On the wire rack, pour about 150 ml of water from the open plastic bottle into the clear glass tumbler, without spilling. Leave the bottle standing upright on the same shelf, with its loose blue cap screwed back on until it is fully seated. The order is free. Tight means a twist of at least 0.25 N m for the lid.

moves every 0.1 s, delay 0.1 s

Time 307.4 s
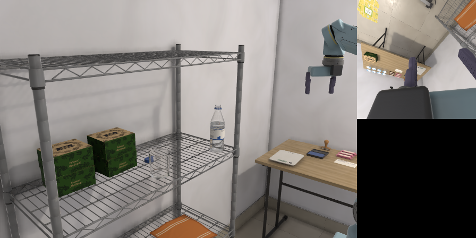C515 R637543511503600503400503505072e646518433

hold
B505500500
B518500500
B533500500
B543499500
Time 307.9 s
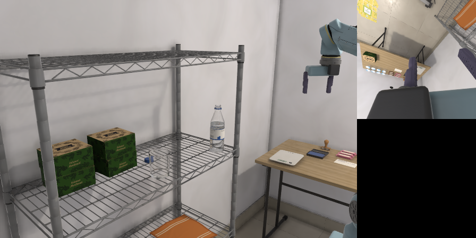C515 R633542514503600504400502505072e643518435

B544499500
B537500500
B522500500
hold
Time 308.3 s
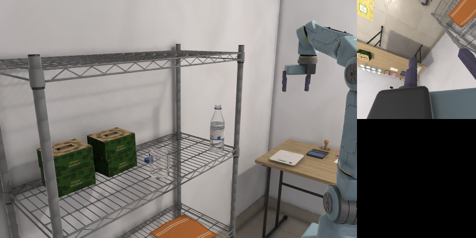C515 R620543526503600503400503505072e630518447

hold
hold
hold
hold
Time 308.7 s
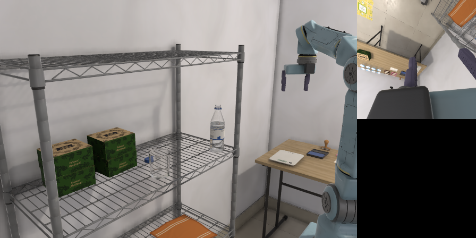C515 R620543526503600503400503505072e629518448

hold
R496502501502494500500
R490504503505485500500
R483508506510473500500
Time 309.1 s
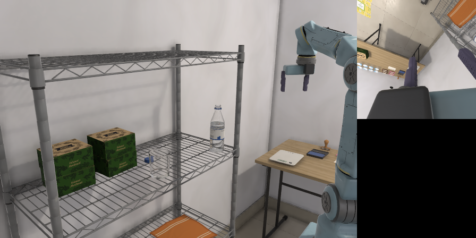C515 R619543526503600504400503502072e629518447

R477512508513464500500
R474516510516457499500
R473518511517454498500
R474521511518454496500
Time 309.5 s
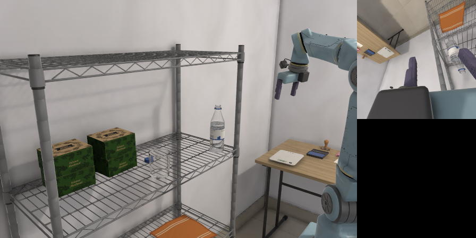C515 R609549530495597525416509447072e629518441

R474523511520453493500
R475524510521454491500
R475525510521455489500
R475526510522457488500
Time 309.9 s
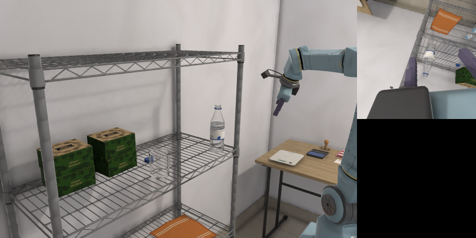C515 R599558534483589542463534413072e633519435

R474527510523458486500
R473526509524459484500
R471526508525460483500
R470525508526462482500
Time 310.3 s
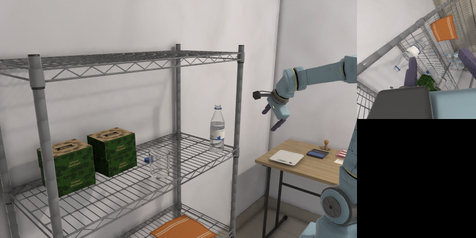C515 R585571538466575557534566433072e637519436

R469523507527465481500
R466522507528467480500
R464520507529468479500
R463519507530471479500
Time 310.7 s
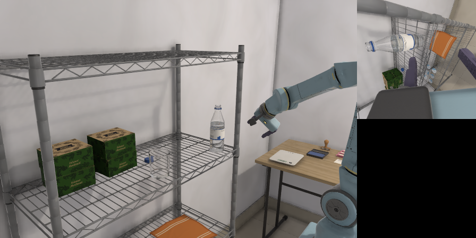C515 R571580541453561564574566491072e638518445

R463516506529475480500
R464514505528478480500
R466512507528482481500
R469511507527485482500
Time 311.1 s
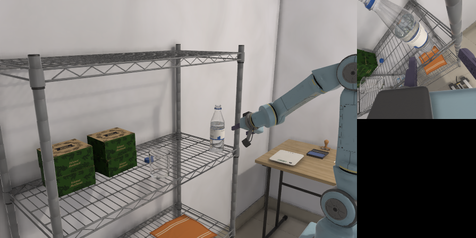C515 R555587544445546569583534544072e628518455

R474509505522489485500
R479506504517492489500
R488503502511495493500
R496502501
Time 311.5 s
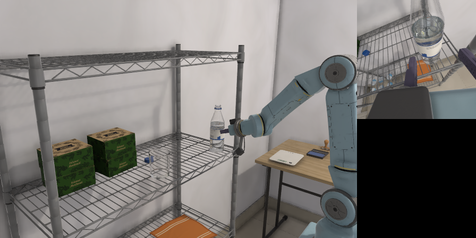C515 R545590545442536573579504561072e620519465

hold
R500500500
R499500500
R495499505
R489498513e489503508
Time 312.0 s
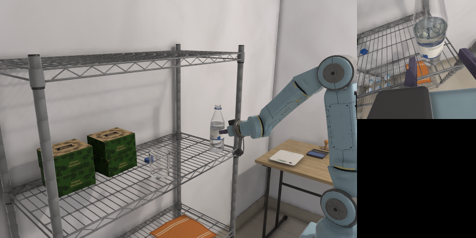C515 R544590546441534573578499563072e619519466

R483498522
R478499526
R482500525
R487500517500500500490
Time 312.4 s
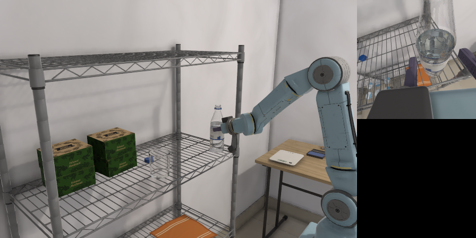C515 R537590554441534573578500563072e613521472

R494499509
R499500505500500500482
R502500502
R502500502
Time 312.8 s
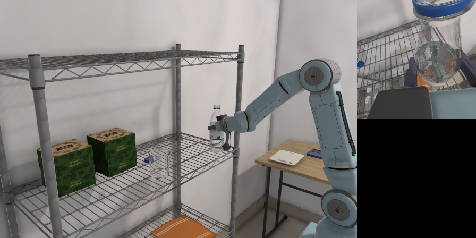C515 R534589559441534573578500563063e610523476

hold
hold
hold
R501497499
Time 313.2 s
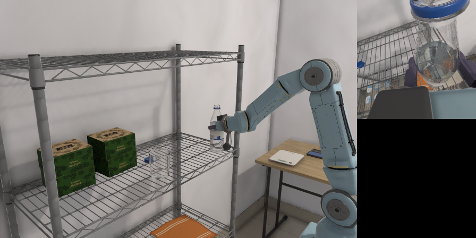C515 R534589559441534573578500563060e610523476

R500494497502500499500
R496490491504498497500
R492488483505496495500
R486489475507495492500
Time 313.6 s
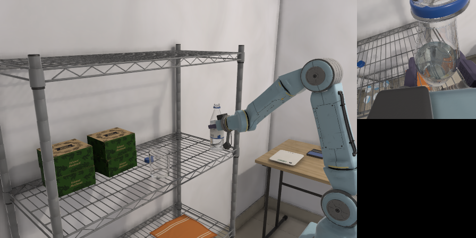C515 R534588558441534573578498563060e611522474

R481492469510493490500
R474498465511492489500
R470502465512492489500
R466505467512492488500
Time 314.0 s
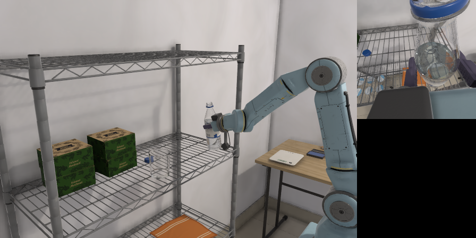C515 R526585545438532572569479569060e611521468

R463506468512492488500
R462507471511491488500
R461508473511491488500
R460508475512491489500
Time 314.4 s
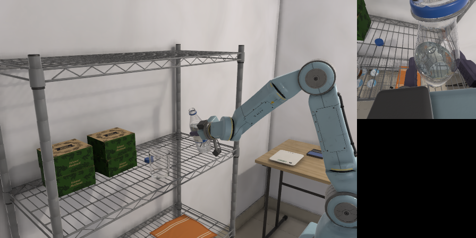C515 R511587530435531570555456571060e602523466

R463509479512492489500
R469509484511492489500
R475509488512493489500
R484509494513495489500
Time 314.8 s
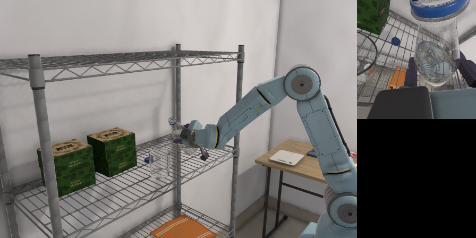C515 R496591521432530567540438568060e591527465

R492510499513496490500
R499510504512498491500
R503510506512500492500
R505509506512500492500
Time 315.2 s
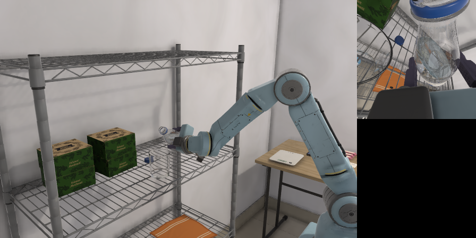C515 R490596520432527568523420556060e584530465

R505508506512500493500
R504506506510500494500
R503505504508500495500
R502503503506500496500
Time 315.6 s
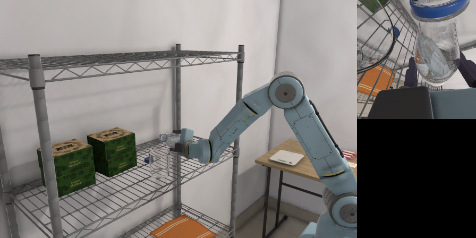C515 R492600523434522572515410541060e580532465

R502502502504500497500
hold
hold
R500499500501500500500
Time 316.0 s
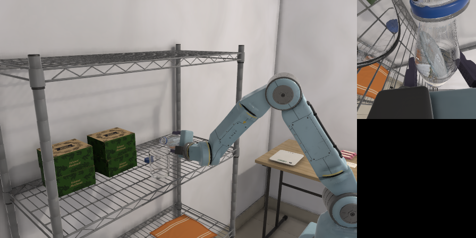C515 R493601523435521573511407536060e579533465

hold
hold
hold
hold
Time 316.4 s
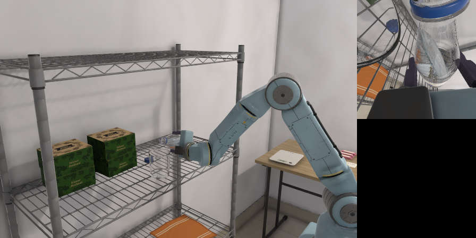C515 R492601523435520573511407536060e579533465

hold
hold
hold
R501497502505500497500
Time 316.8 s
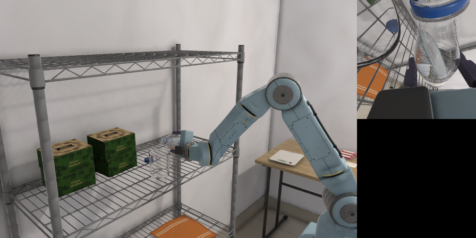C515 R492601523435520573512407536060e579533465

R503495503509500494500
R503495503510500494500
R502495503510500494500
R502496503508500495500
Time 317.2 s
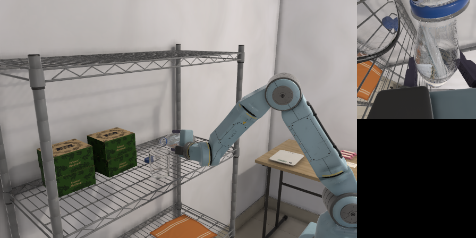C515 R493600525436517575506404527060e578533464

R501496502505500497500
R501495501505500497500
R501495501505500497500
R501496501504500498500
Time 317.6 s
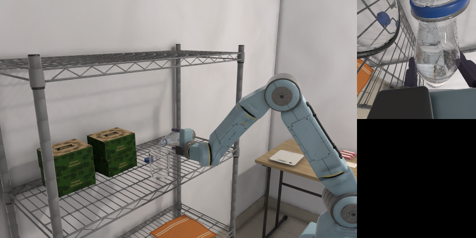C515 R494598526437513577500402518060e578533463

R501497501503500498500e501500503
R500498500503500498500
R501498501
hold
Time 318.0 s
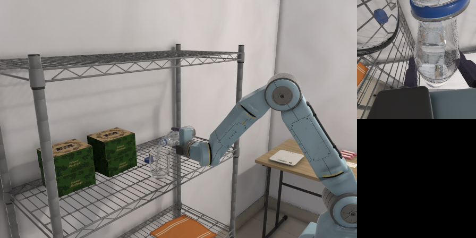C515 R494597526438512577497401513060e578533464

R501499500501500500500
R500498500
R500498500501500499500
R500499500502500499500
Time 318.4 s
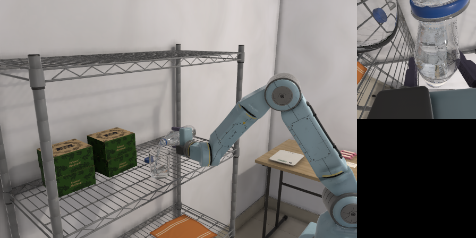C515 R494597526437511577497401512060e578533464

R500499500
R500499500501500499500
hold
R501498500501500500500
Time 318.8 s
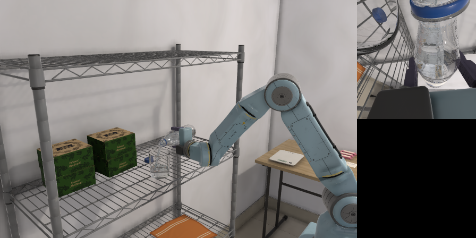C515 R494597526438511577496401510060e578533463

hold
R500499500501500499500
R500499500502500499500
hold
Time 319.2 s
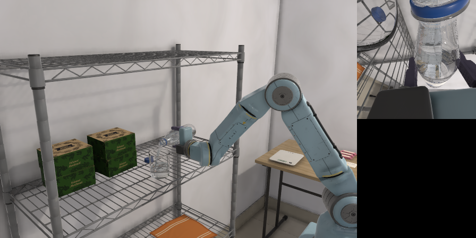C515 R494596526438510577496401510060e578533463

R500499500
R500498500501500499500
hold
R501498500501500499500
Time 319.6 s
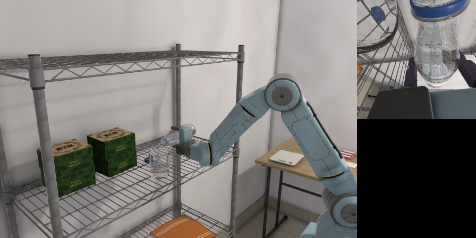C515 R494596526438510578495400508060e578533463

hold
R500499500501500500500
R500499500
R500499500502500499500
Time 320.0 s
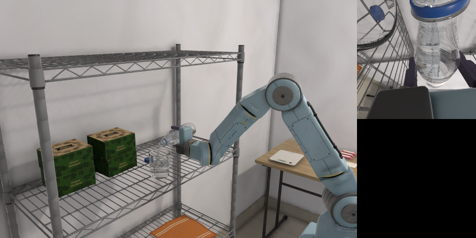C515 R494596526438509578494400507060e578533463

hold
R500499500
hold
R500498500501500499500
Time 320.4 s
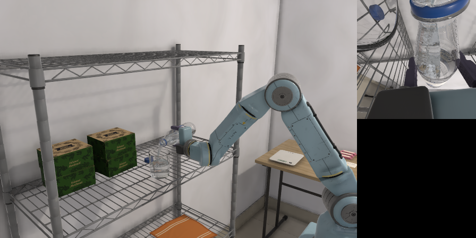C515 R494596526438509578493400506060e578533463

hold
R500500500500500501500
R500502500498500502500
R500503499497500502500
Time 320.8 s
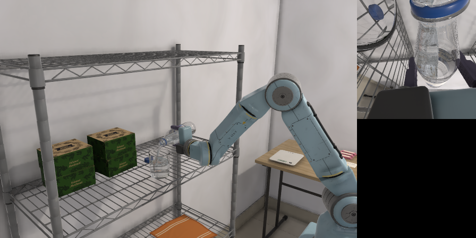C515 R494595526438509578493400506060e578533463

R500503499496500503500
R499505499494500504500
R499506498492500505500
R499506497491500506500
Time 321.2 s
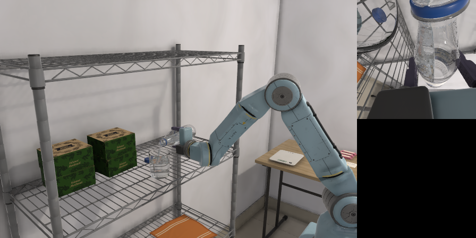C515 R494597526438511577497401511060e578533463

R499505497492500506500
R499503498495500503500
R499501499
hold
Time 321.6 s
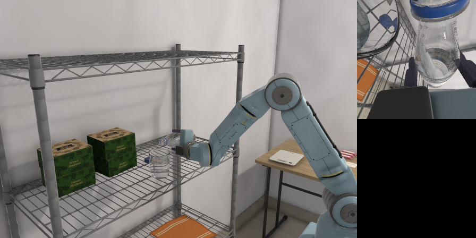C515 R494600525436516576505403524060e579533464

hold
hold
hold
hold
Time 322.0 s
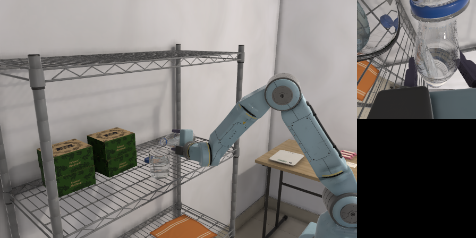C515 R493600525436516575505403525060e578533464

hold
hold
hold
hold
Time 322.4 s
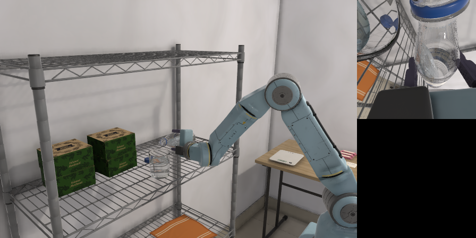C515 R493600525436516575505403524060e578533464

hold
hold
hold
hold
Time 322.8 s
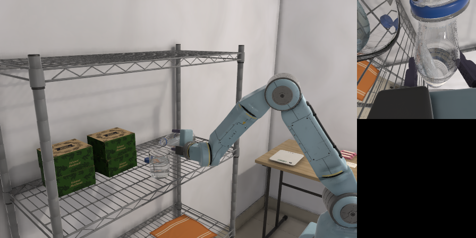C515 R493600525436516575505403524060e578533464

hold
hold
hold
hold
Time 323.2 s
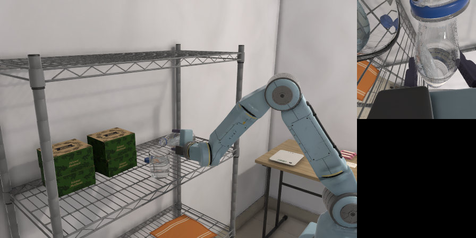C515 R493600525436516575505403524060e578533464

hold
R500499499498500501500
R499499498495500503500
R497498496491500506500
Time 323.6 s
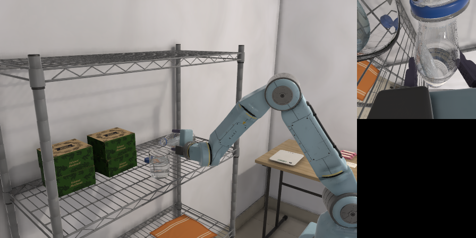C515 R493600525436517575505404526060e579533464

R496498494488500508500
R496496492486500509500
R495494491485500510500
R494490490485500510500
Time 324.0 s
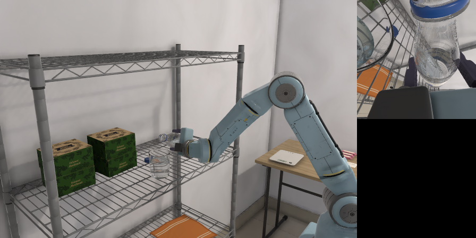C515 R492599522434523572515411543060e581531465

R496487490485500510500
R503484490485500510500
R512483489485500510500
R521483490485500510500
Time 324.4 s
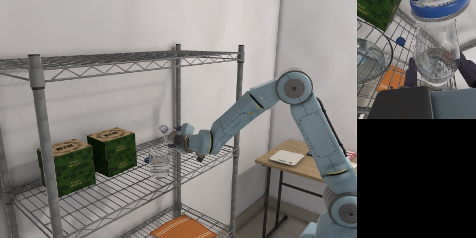C515 R491594518430530565528427563060e588528465

R526485492485500510500
R524488493485500510500
R519491494484500510500
R512493496484500510500
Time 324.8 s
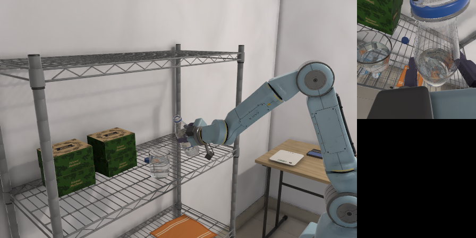C515 R501587514425534557537449578060e602523463

R508496498485500510500
R504497499485500510500
R501499499485500510500
R500501500486500510500
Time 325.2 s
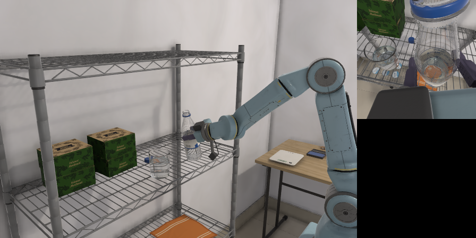C515 R505585513420535549543476587060e608521464

R500505500487500508500
R501508500491500505500
R500510499496500503500
R500509500499500502500
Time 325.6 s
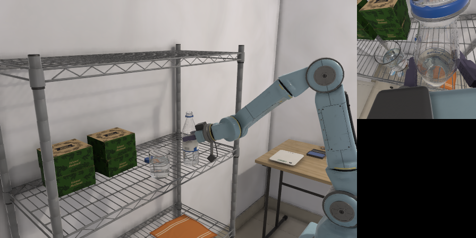C515 R505587513416535542544496590060e609521467

R500505500
R501502500
hold
hold
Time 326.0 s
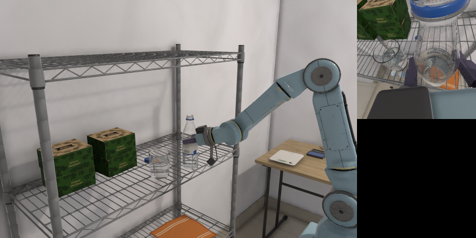C515 R505590513416533542544499590060e607522469

hold
hold
R500500500500500500500
hold
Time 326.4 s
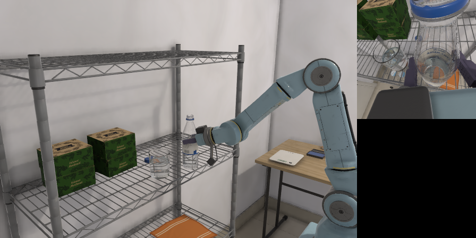C515 R505589513415533542544499590060e607522469

hold
hold
hold
hold
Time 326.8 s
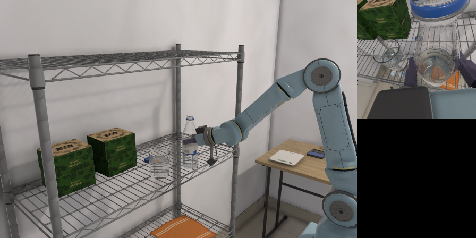C515 R505589513415533542544499590060e608522469

hold
hold
R500500500500500500512
hold
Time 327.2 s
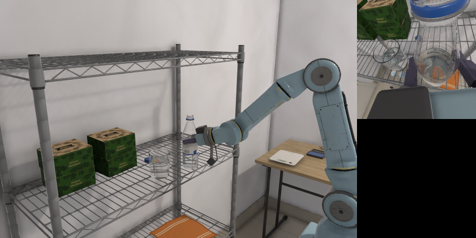C515 R505589513415533542544499590060e608522469

hold
hold
hold
R500500498
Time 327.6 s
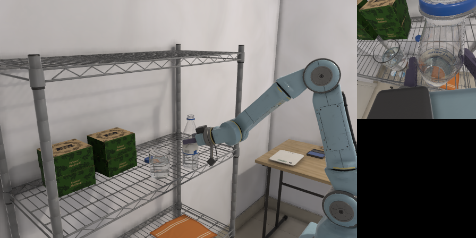C515 R505590513415533542544499590072e608522469

R502501496499500499500
R511500491
R522500487
R530500484
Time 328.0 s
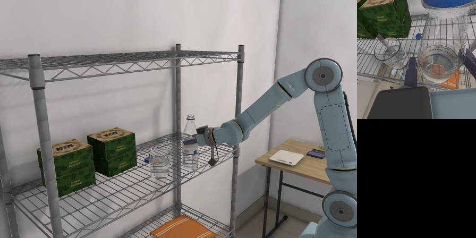C515 R507590511416534541544500590072e609521467

R530500484
R519500490
R507500496
hold
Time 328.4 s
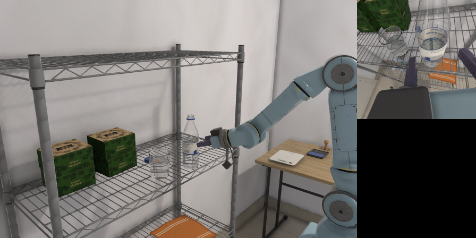C515 R518590505416534542544500590072e618519460

hold
R504503504500501497500
R509508510500502493497
R516513519500503488500
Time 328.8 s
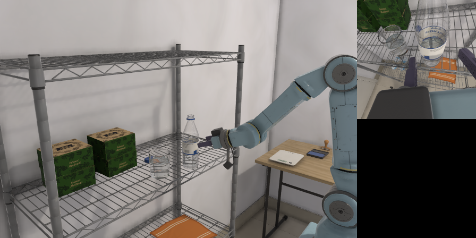C515 R519590505416535542544499590072e618519460

R521517528500504483495
R518516536500503480500
R512513540499500480497
R501507537497497484500
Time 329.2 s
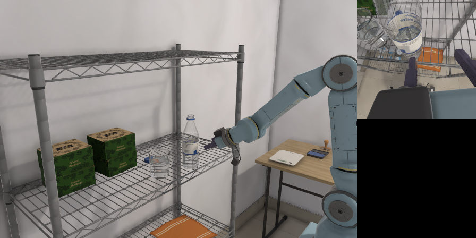C515 R526597517429553546547487587066e618519462

R494501533497495488500
R488498530496493491496
R479497528495490493500e489510537
R467495527493485494496e484515544
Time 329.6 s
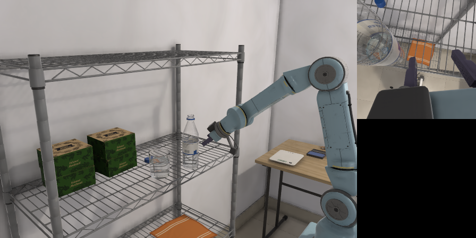C515 R524598532438568539538482591059e614521473

R458497519492480496500e482521550
R455500513492477497497
R453505504492475498500
R451510496493473499497
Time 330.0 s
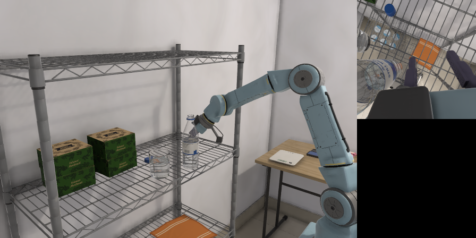C515 R508597541437576514510491599052e605530493

R452515490495473500500
R454517486496472500500
R457518484497473500500
R464517486498477501500
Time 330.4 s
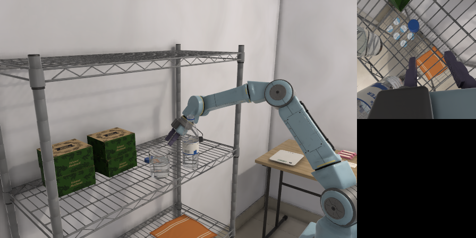C515 R490601538438577485475498597049e590547512

R474513488499483501500
R484509492500490500497
R493503496500496500500
hold
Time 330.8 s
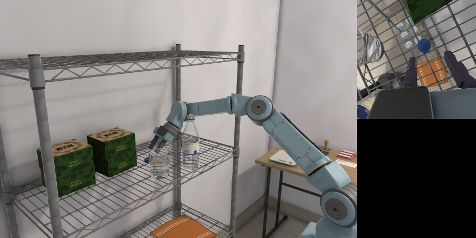C515 R476608532446577465446500584048e577562517

hold
hold
hold
hold
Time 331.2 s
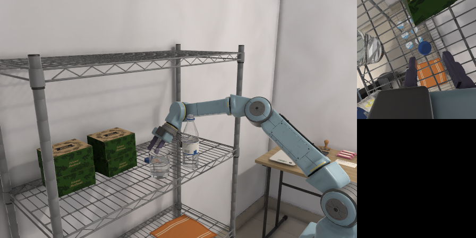C515 R475608531447577464445500583046e577562517

R498504497
R495510494500499500496
R491515492
R489517492500500500495
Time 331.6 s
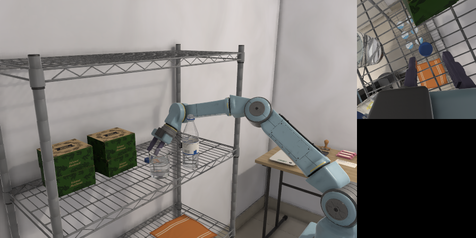C515 R474610530447577464444500583045e576563517

R491513494
R494508497500500500488
R497503501
R498501502500500500485
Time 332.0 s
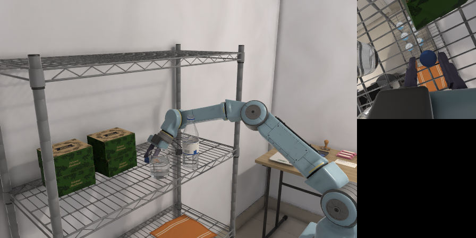C515 R471616528447577464444501583038e573566516

R498501502
hold
hold
hold
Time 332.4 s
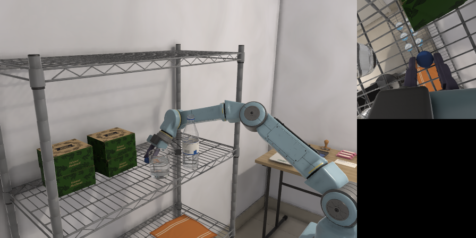C515 R470616528447577464444500583030e572567516

R501495501500501500500
R505489502500502501500
R513479504500504501500
R522472506499506501500
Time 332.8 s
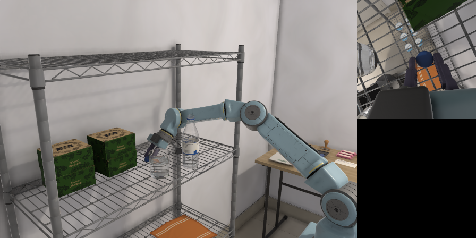C515 R470614529446576465445500584030e573565516

R532467507499508501500
R538466507499510500500
R543465506499510498500
R544466504499509497500
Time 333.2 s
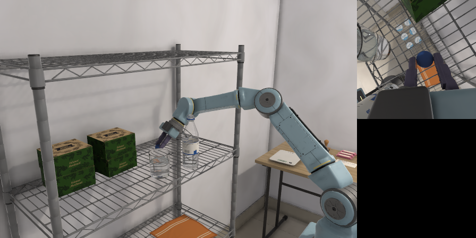C515 R483600532441575471456500590030e587551514

R545469504499509498500
R546470503500508498500
R546472502501507498500
R546472499501507499500
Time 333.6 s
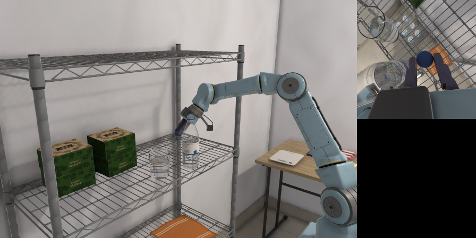C515 R503587534440577479469502595030e604537505

R542470495501507500500
R535468489502507501500
R518468479502506501500
R500471472501504501500
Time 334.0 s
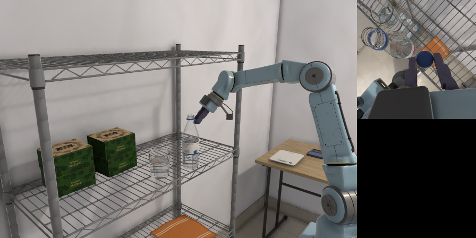C515 R519576533438577486478500598030e618526490

R482476469500502500500
R473481469499502500500
R474487476
R481492483
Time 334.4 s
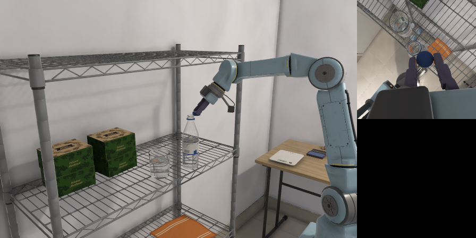C515 R516563519437577491485499599030e617522480

R490496493
hold
R500500500
hold
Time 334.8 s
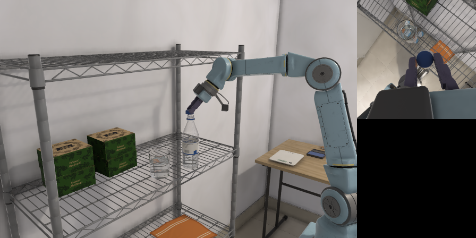C515 R511561515437577491485500599030e615523480

hold
R502502501
R503504502
R502505502
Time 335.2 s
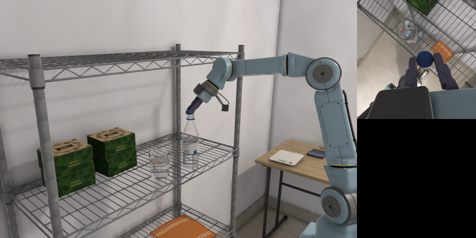C515 R511561515437577491485500599030e615523480

R501505501
R500505500
R500505500
R500504500
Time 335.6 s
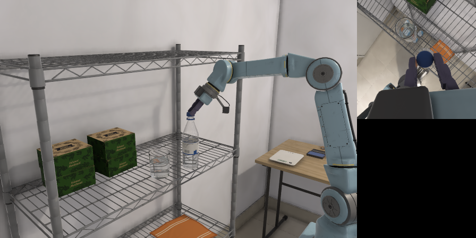C515 R512563515437577491485499599030e615523480

R500503500
hold
R500502500
hold
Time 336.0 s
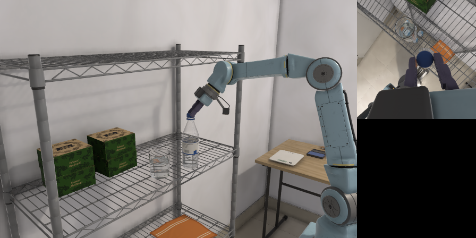C515 R512564515436577491485499599030e615523480

hold
R499504500499501500500
R498506500499502500500
R498508500500506499500
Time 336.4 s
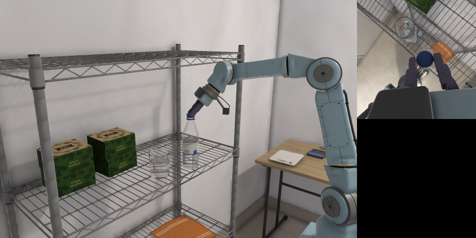C515 R512564515436576491486500599030e615523480

R497509501500510499500
R496510501499515499500
R496510502499520499500
R496510502499523499500
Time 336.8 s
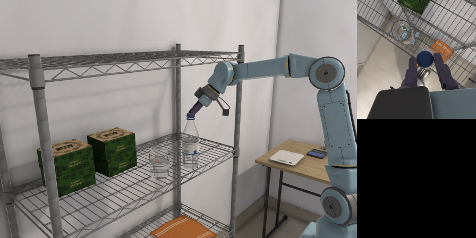C515 R511564515435576500500499600030e615522476

R496510502499524499500
R496510503499523499500
R496510503499523498500
R496510503499524498500
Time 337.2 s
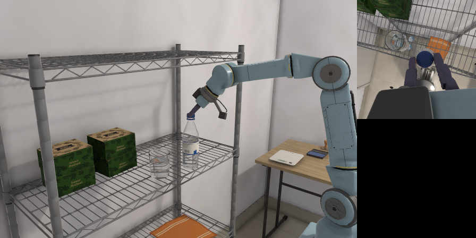C515 R510564516438576519529500596030e615520469

R497510504499524499500
R497510504499523499500
R497511504499523498500
R498511505499524498500
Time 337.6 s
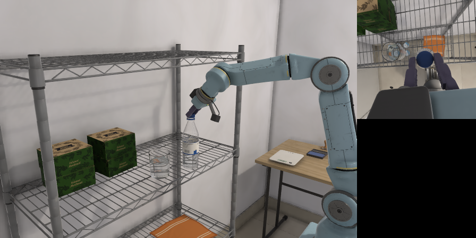C515 R509564517447575539559500580030e611521467

R498511505499524498500
R498511505499524498500
R499511505498524498500
R500511506498524498500
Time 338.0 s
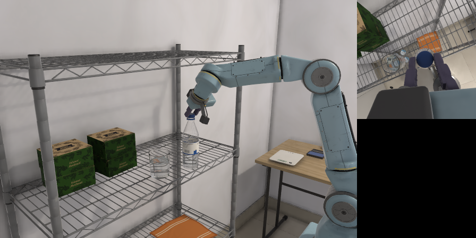C515 R509564518463575555583500556030e604522467

R500510505499524498500
R500507504499520498500
R501504503499515498510
hold
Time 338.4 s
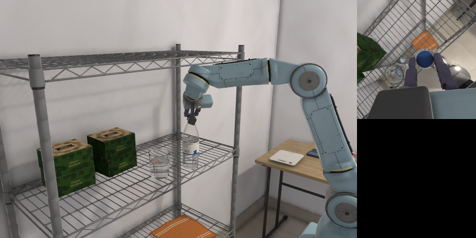C515 R508564519485576564597501522030e595525467

R500503501499503499500
hold
R499500500500500500510
R496500500500499500500
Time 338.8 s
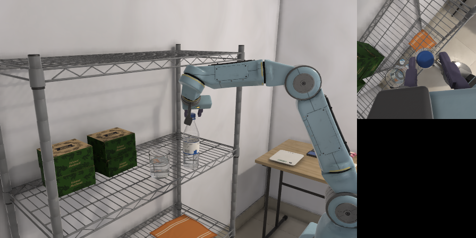C515 R509565520490577564599500515040e593526468

R493500500500497500505
R493501499499491500500
R495503499498484500500
R497505499498475500500
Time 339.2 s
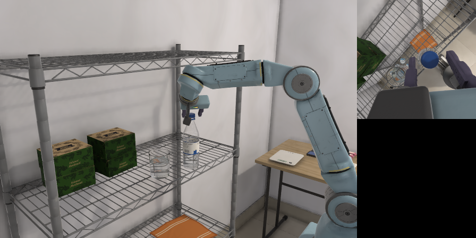C515 R506565519488577563598500519052e592527468

R496508498499469500500
R497508497500466500500
R497508496500466501500
R497508495500467501500
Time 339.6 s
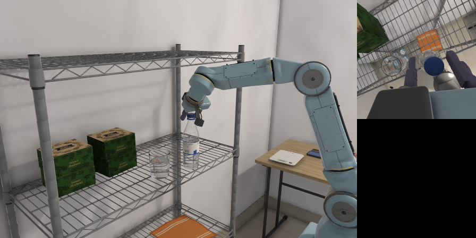C515 R505568519463578551580499560052e601524469

R498507495500468501500
R498506494499469500500e514500516
R500504493499470500500
R502503492500470500500
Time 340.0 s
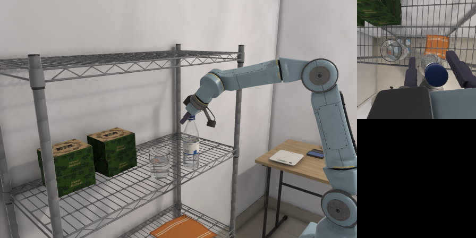C515 R503571516444578528543500590052e608523474

R504502491500470501500
R505500491499469501500
R507500492499468500500
R508500493499467500500
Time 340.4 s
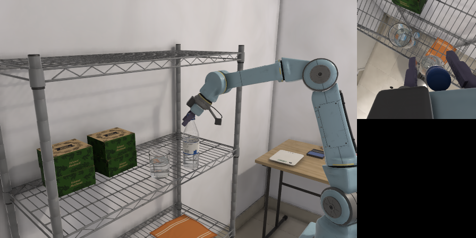C515 R505572512437578500499500600052e613524483

R509500493499465500500
R510500495499465500500e501519541
R511500496500465500500
R511500497500468500500
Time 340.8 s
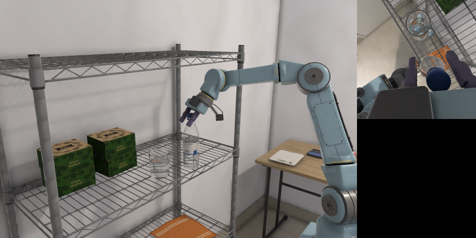C515 R509572510445578469451500587052e614530498

R508501498499473500500
R506501499499481500500
R503501500500490500500
hold
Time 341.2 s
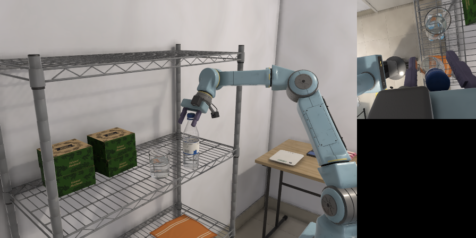C515 R513572509461578450421500562052e610537509

hold
hold
R497502502500501500481
R493505504500500500466
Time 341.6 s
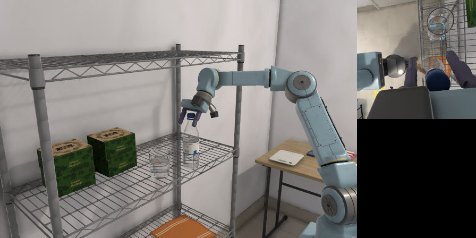C515 R513572509463578449419500559052e610538510

R493505504
R495503502
R497503500500501500500
R497506501500503500500
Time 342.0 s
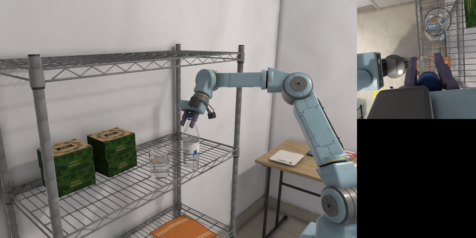C515 R511574510463578449419500559031e607540511

R496507501500508500500
R494508502500513500500
R492508503500520500500
R491508505499525500500
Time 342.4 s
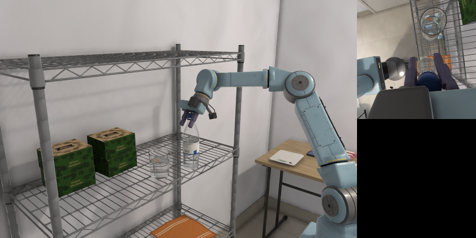C515 R509574511458578454426500567030e608538509

R491508506500527500500
R491509507500528500500
R492509507500528500500
R492509508500528500500
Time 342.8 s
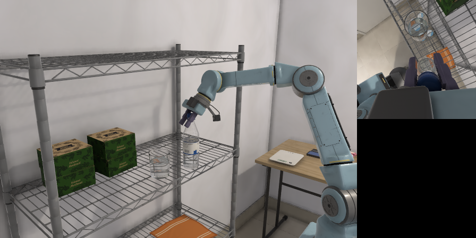C515 R506574512444578473456500590030e611531499

R493509509500528500500
R494509510500528500500
R495509510500528500500
R496509511500528500500
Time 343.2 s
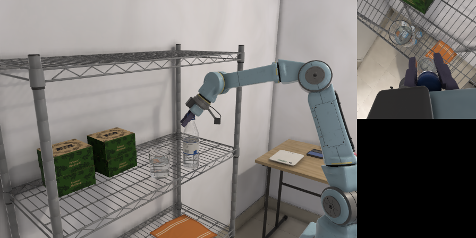C515 R504574515437578497496500600030e611526487

R497509511500528500500
R498510511500528499500
R499509511500528499500
R500509512500528500500
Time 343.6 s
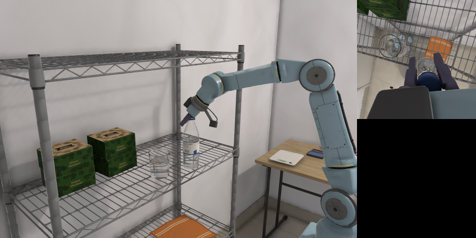C515 R503574519440578519531500595030e607523477

R501509511500528500500
R502510511500528499500
R503511511500529499500
R504512511500529499500
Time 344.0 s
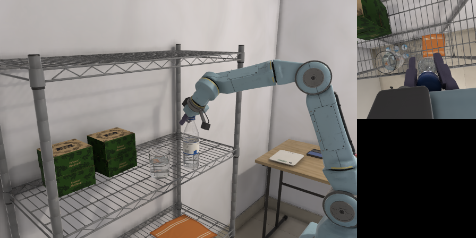C515 R503574523454578544569500572030e602524471

R504513511500528499500
R505514510500528499500
R506515510501528499500
R507516510501528499500e477511504
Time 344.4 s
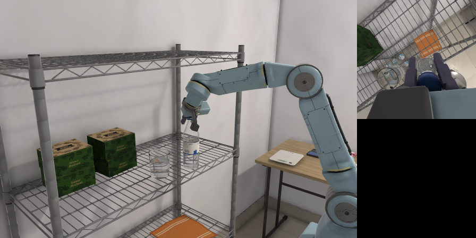C515 R506574526476578558593501538030e594526469

R507517509500529499500
R508518509500529499500
R508519507501528498500
R509519507501528498500
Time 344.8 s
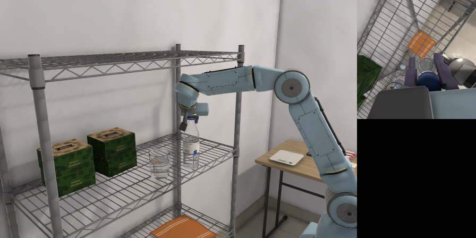C515 R509574528501578562600501498030e585530470

R509519506501528499500
R509519505501528499500
R508519504501526498500
R507518504501523498500
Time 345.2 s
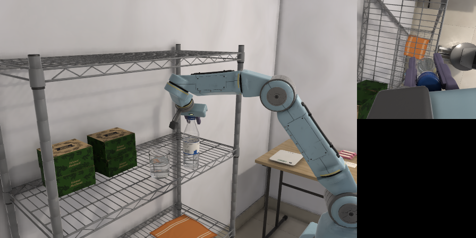C515 R513574529524579557591501459030e575536470

R506518502501519498500
R505518502502517498500
R504518502501514498500
R503518502501512498500
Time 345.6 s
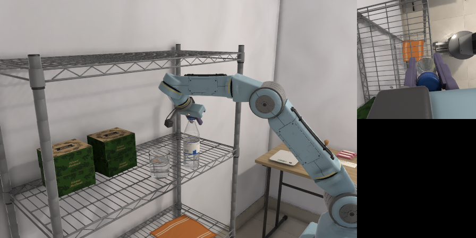C515 R515574529538579548578500438030e569541471

hold
hold
hold
R500510501501501499500
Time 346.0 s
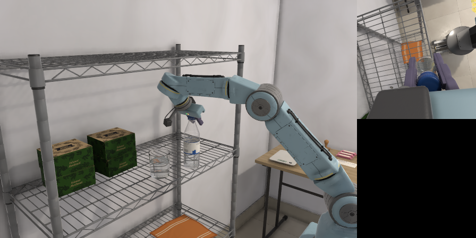C515 R516574529543579543571501429030e567543472

R500503500500500500510
R501502500
R501500501
hold
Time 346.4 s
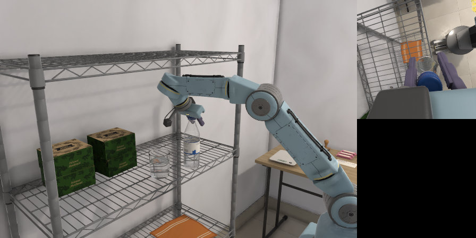C515 R516575528543580543571500429041e568543472

R499499500501500499512
R497496501
R493494502502500498507
R491494499503499497500
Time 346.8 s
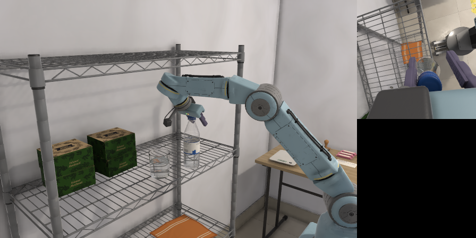C515 R516574529543579544571500429052e567543472

R489494495504497495505
R487490490508494493500
R481488485511490491503
R480488479510485491500
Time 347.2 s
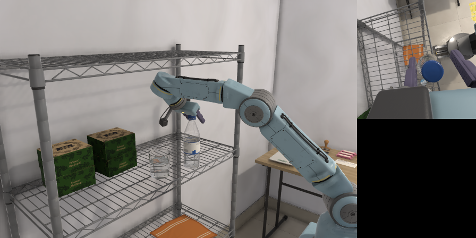C515 R512571527546574549573500431059e561547469

R484491476507482493500
R492496474502479496500
R499500473498476499505
R509500476494475501500
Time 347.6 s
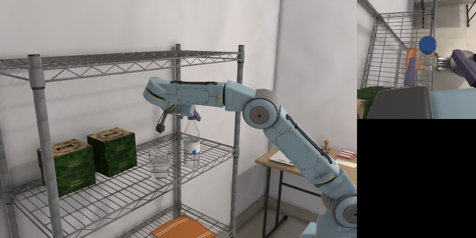C515 R505567518540561568587499450062e564543459

R516499478492475502500
R521498478491474502500
R523497476491474502505
R522498476492476502500
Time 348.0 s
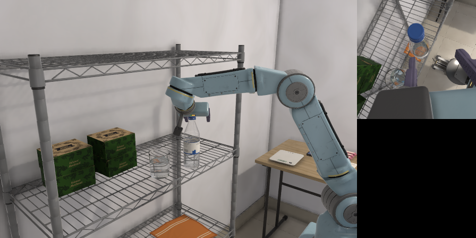C515 R511566507509569572600497491067e587528457

R519499479493479501500
R515499484494484501500
R509500491496490501500
R504501496
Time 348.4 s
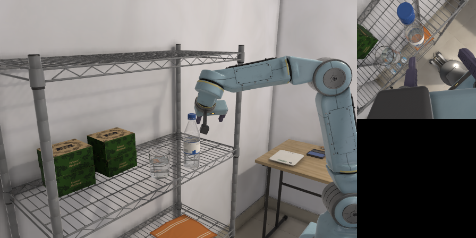C515 R520565498485575564597500523072e607520455

hold
hold
hold
hold
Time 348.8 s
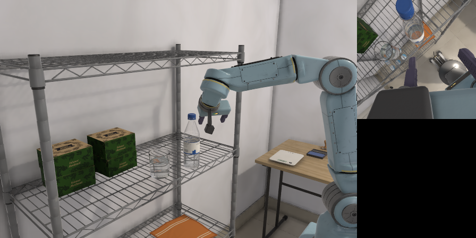C515 R521565497483576562596500526072e610520455

hold
hold
hold
hold
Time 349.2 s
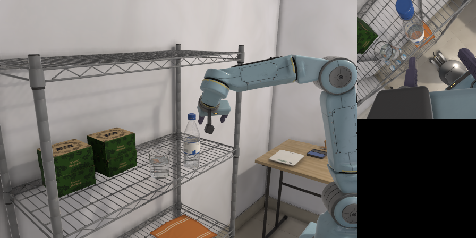C515 R521565497483576562596500526072e610520455

hold
hold
hold
hold
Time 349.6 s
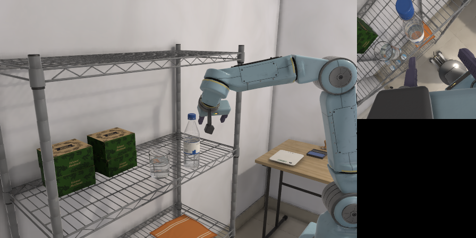C515 R521565497483576562596500526072e610520455

hold
hold
hold
hold
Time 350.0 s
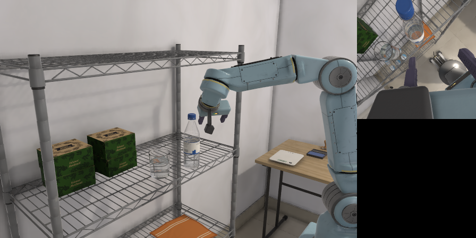C515 R521566497483576562596500526072e610520455

done
